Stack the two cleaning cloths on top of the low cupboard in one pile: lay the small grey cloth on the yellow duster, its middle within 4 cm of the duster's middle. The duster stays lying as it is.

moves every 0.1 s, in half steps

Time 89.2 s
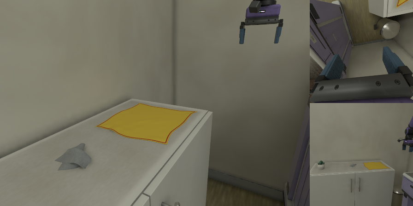C519 R589505416500600500414500551094e642377369

R503498501
R492498495499502503500
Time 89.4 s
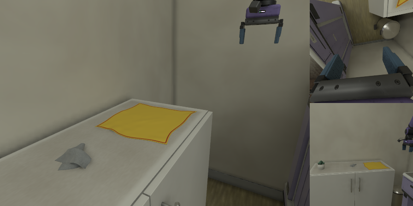C519 R589505416500600500414500551094e642377369

R477498488499508503500
R453498477498512504500
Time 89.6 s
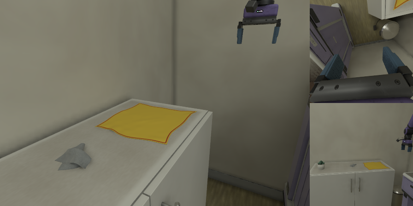C519 R585505414499600500416499554094e641378368

R433500466496514505500
R417502459497516507500
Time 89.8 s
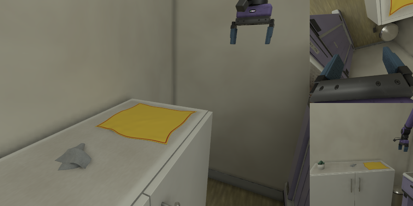C519 R577505410497600498419499559094e637379368

R407504453497516507500
R403504451497518507500
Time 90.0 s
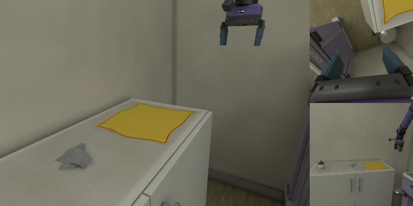C519 R566506405495600497423498564094e632381367

R404506453497520507500
R403508451496520509500
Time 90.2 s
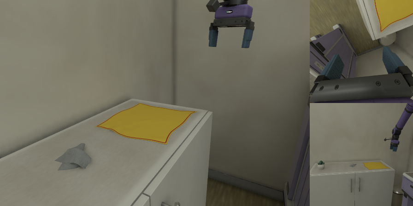C519 R555507399492600497428496570094e626383366

R404510453496520509500
R404512453496522509500
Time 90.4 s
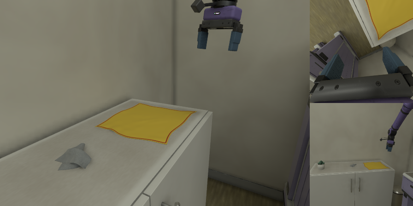C519 R544508394488599496434495575094e620386365

R403514451496522509500
R403516451496524509500
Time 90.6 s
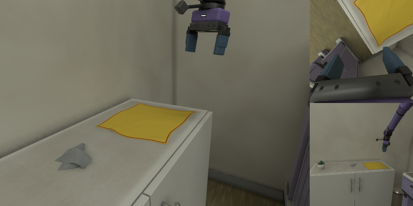C519 R533510388485599496441494581094e614389363

R404516453496524509500
R402518454496524509500
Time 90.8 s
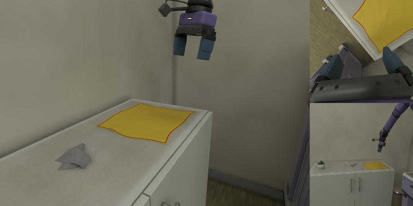C519 R522512383481598496450494586094e607393360

R405522454496524509500
R405526454495524510500
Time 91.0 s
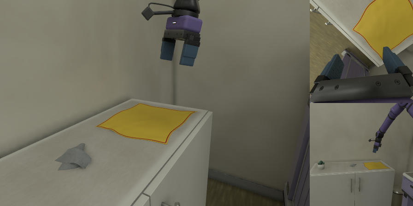C519 R511515378478597496458494591094e600398357

R406528456495524510500
R409530457496522509500
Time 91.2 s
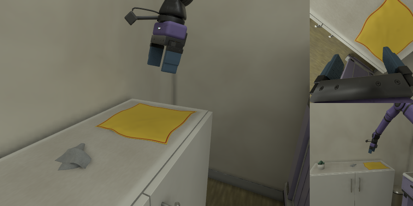C519 R500519373475597496467495594094e594403354

R408534455496522509500
R409538457496524509500
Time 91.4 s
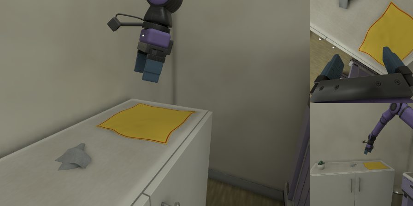C519 R490523368471596497475495597094e587410350

R410542458496522509500
R413548459496520509500
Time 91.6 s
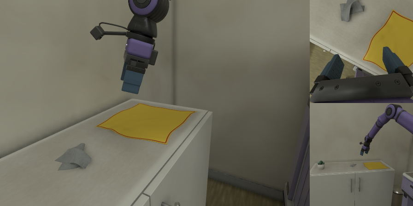C519 R482527364469595498481496598094e580418346

R417552463496520509500
R425558464498520508500
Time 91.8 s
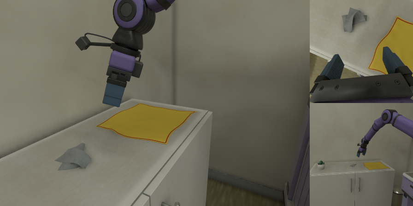C519 R470534359466594500491497600094e575427342

R429564468498520508500
R440562473498516508500
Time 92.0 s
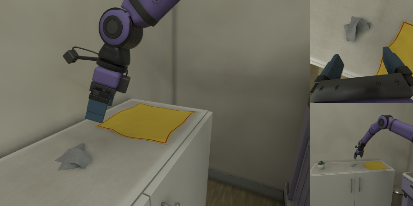C519 R462542355463593502499498600094e569438338

R456556482497514507500
R472544489497514507500
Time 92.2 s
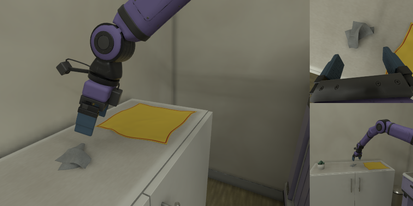C519 R458548353462592502504499600094e566446336

R483532494499514505500
R492516498500508504500
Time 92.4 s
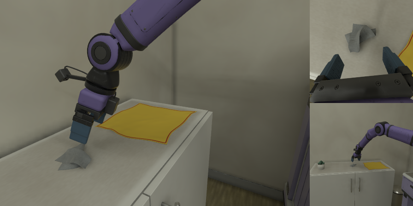C519 R456551352460592504509500600094e564451334

R498504501499502503500
hold
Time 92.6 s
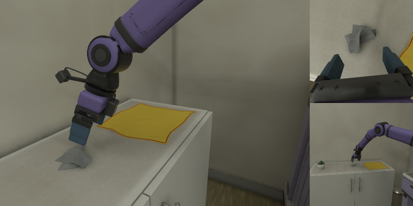C519 R456552352460591504509500600094e564452334

hold
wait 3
R504494502
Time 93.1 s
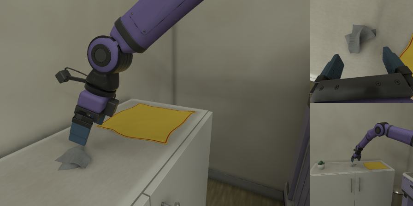C519 R456552352459591504509500600094e564452334

R505492504
R504494502
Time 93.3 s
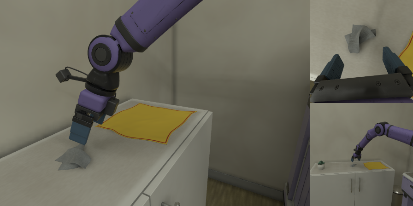C519 R456551352459591504509500600094e564451334

hold
hold
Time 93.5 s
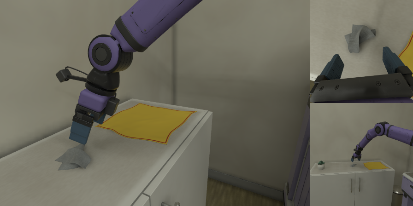C519 R456551352459591504509500600094e564451334

R494506501
R482516501
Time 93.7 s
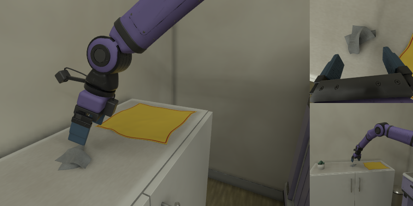C519 R455553352459591504509500600094e564452334

R471530501
R464538503500502500500
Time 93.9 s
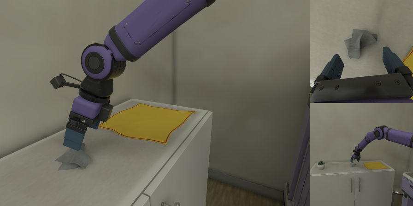C519 R451557352460591504509500600094e562459335

R465546504
R470544504
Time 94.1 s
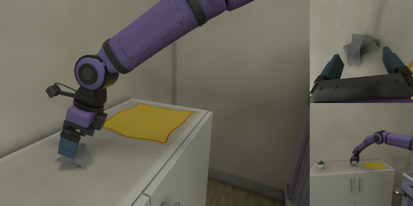C519 R447562353460592504510500600094e561469336

R476538503
R484530500
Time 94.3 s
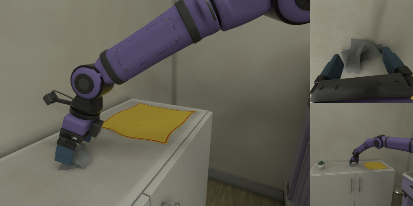C519 R444567353460592504510500599094e560479337

R491518501
R496510500501500502460
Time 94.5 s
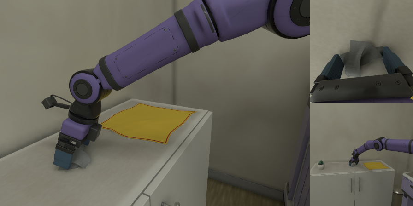C519 R443569353460591504510500600094e560484338

R498502501500500500490
R500502500498500501490
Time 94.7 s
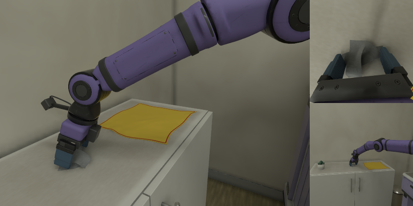C519 R443569353460592504510500600084e560486338

R501500502498500501490
R503500501500500500490
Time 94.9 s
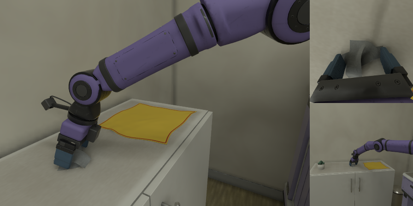C519 R443569353460591504510501600084e560486339

R503500501501500502490
R503500501501500502490
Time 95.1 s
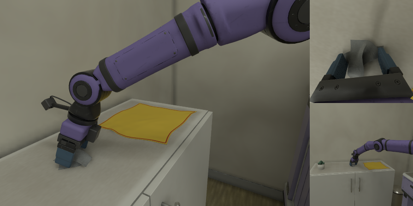C519 R443569353459591504510501600074e560486339

R503500501502500499490
R504500502502500499490
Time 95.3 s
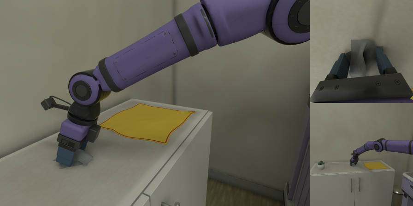C519 R443569353460591504510500600064e560487339

R504502502500500500490
R504502502500500500490
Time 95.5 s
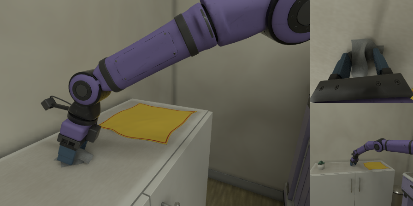C519 R443569353460591503510501600054e560487339

R504500502503500501490
R503500501503500501490
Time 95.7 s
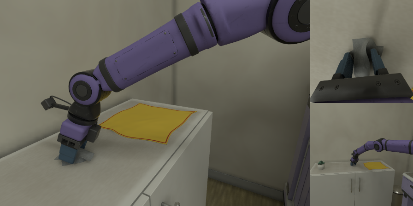C519 R443569353459591504510500600044e560486339

R503502501500500500490
R504502502500500500490
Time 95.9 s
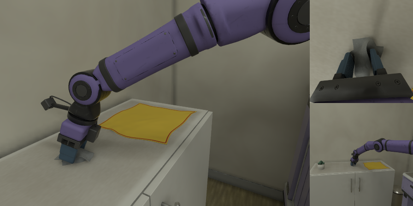C519 R443569353460591503510501600034e560487339

R504502502500500500490
R504502502500500500490
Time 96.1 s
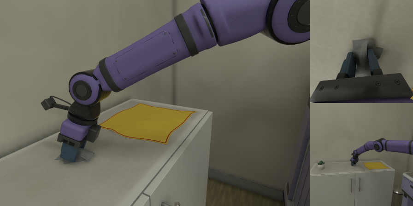C519 R443569353460591503510501600024e560487339

R504502502503500501490
R504500502503500501490
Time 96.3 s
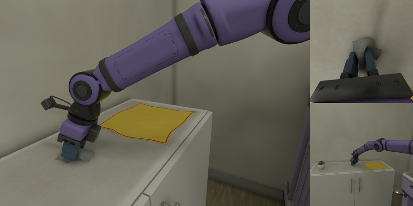C519 R443569353459591504509500600014e560486339

R503502501500502500490
R504502502500502500493
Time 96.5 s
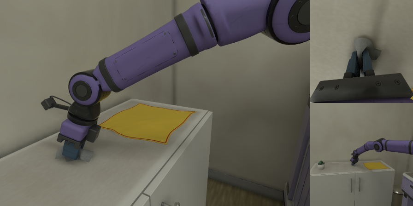C519 R443569353460591504510500599011e560487339

R504502502500500500494
hold
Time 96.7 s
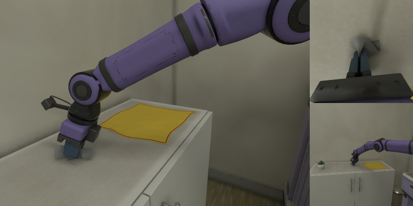C519 R443569353460591504510500599003e560486339

hold
R503502501
R503500501
R505488504
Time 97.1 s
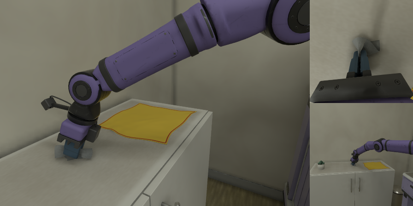C519 R443569353460591504510500599003e560487339

R507472508
R515450517
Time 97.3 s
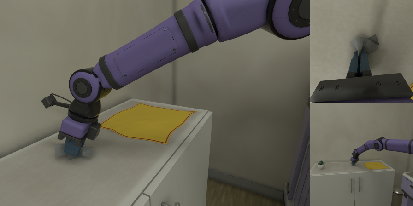C519 R443567354460591504510500599003e560483339

R526440528
R539434549
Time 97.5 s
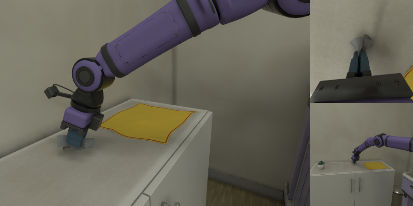C519 R445561357459591504510500599003e560473339

R550440563
R559452572
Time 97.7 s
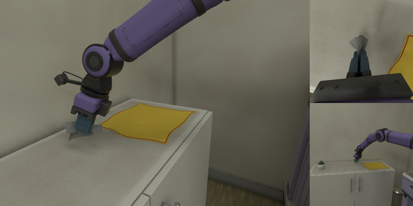C519 R450554363459591504510500599003e562461342

R563462579
R564474580
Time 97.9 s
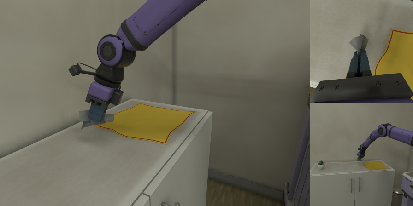C519 R457550372459591504510500600003e565452347

R567484584
R567492584
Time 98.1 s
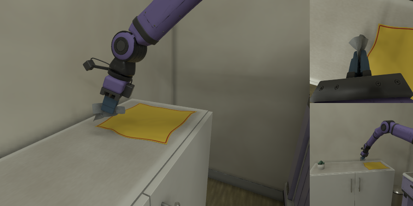C519 R464549381459591504510500600003e568445354

R564500583
R565510585
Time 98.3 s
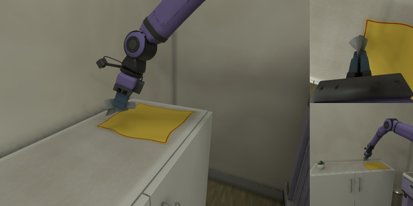C519 R471549390459591504510500600003e571441361

R566518582
R561528575
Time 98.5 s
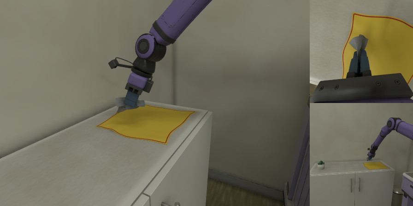C519 R476551397459591504510500600003e574439368

R554534566502498499500
R543542556
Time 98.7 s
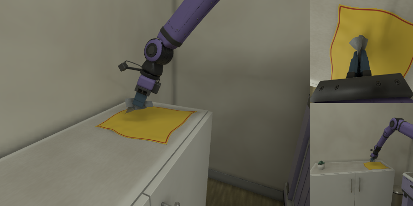C519 R484555407460591504509500600003e576440375

R533544543500500500500
R525542529
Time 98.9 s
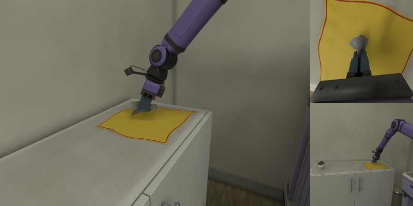C519 R487559411460591504509499600003e577443380

R516538516
R509528511
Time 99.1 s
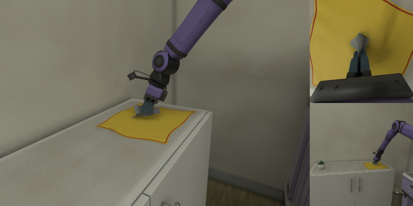C519 R489565414460591504509500600003e578445383

R506520506
hold
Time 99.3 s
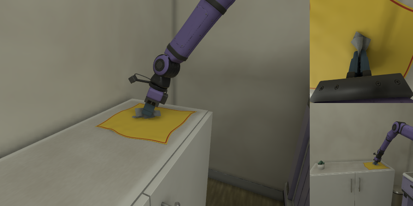C519 R490567414460591504509500600003e577447384

R502500499
hold
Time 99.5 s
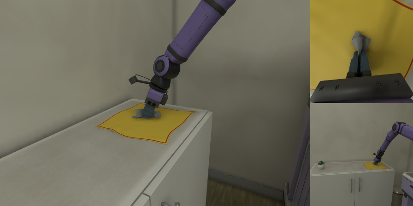C519 R490568414460591504509500600003e577447384

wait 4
R502498499
hold
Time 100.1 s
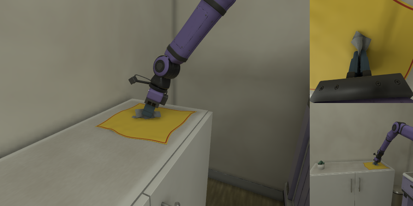C519 R490568414460591504509500600003e577448384

hold
hold
R503498501500500500540
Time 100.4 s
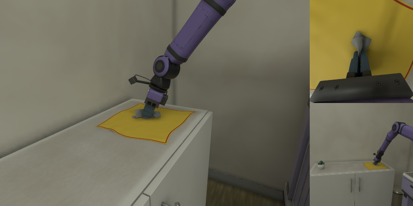C519 R490568414460591504509500600003e577448384

R503498501500500500540
R502496499500500500540
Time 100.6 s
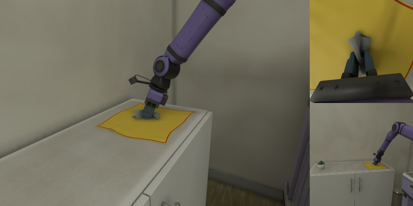C519 R490568414460592504509500600028e577448384

R502496499500500500540
R503498501501500502523
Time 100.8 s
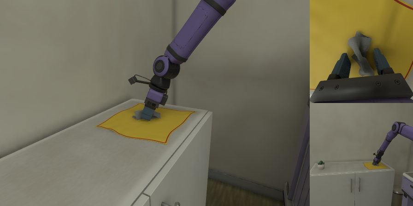C519 R490568414460592504509500600068e577448383

R503498501
R504490500500500500506
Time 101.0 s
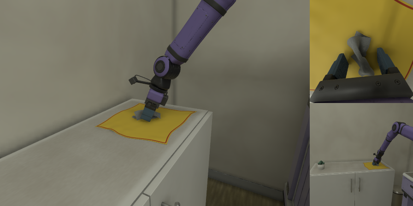C519 R490568414459591505509499600070e577447384

R509478499
R518464499500500500506
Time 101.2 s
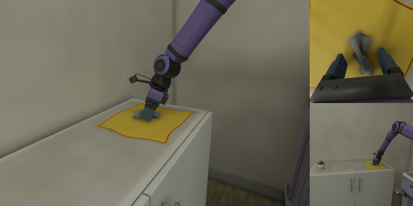C519 R490567414460591504509499600076e578446383

R527452498
R536440495498500501506
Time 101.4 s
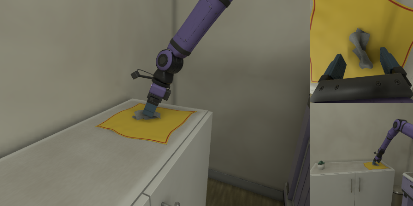C519 R493562414460591505509499600082e580440383

R546430491
R554426489500500500506
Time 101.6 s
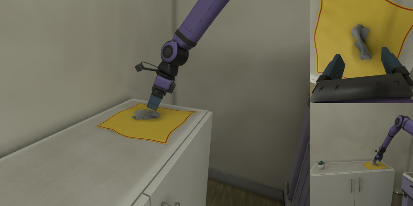C519 R498555413459591504509500600088e584432384

R562426486
R561436485
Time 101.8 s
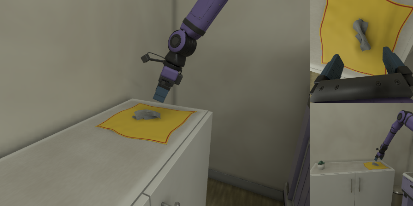C519 R502548411459591504509499600094e590423383

R556448485
R546462487
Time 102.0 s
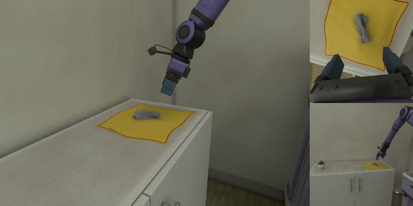C519 R510541409459591504509499600094e594416382

R533474489
R522486494
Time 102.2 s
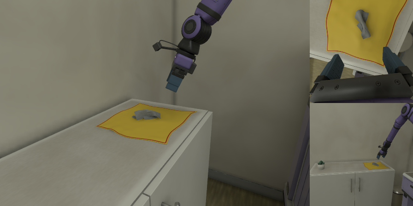C519 R514538408459591504509499600094e597412382

hold
hold
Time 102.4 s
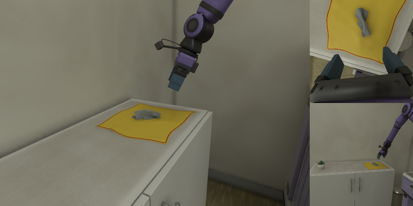C519 R515537408459591504509499600094e598412382

hold
hold
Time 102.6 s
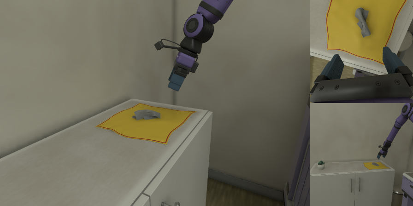C519 R515538408459591504509500600094e598412382

hold
hold
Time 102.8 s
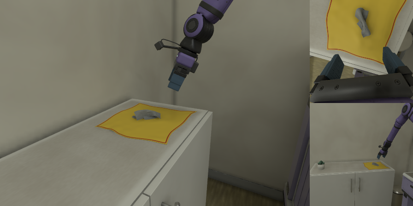C519 R515538408459591504509500600094e598412382

hold
hold
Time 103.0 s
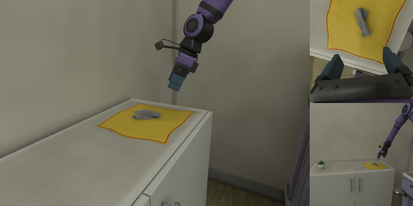C519 R515538408459591504509500600094e598412382

hold
hold
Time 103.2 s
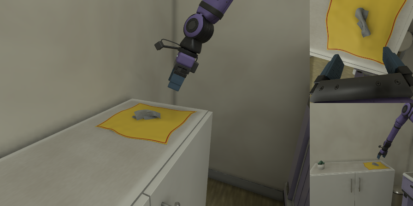C519 R515538408459591504509500600094e598412382

done
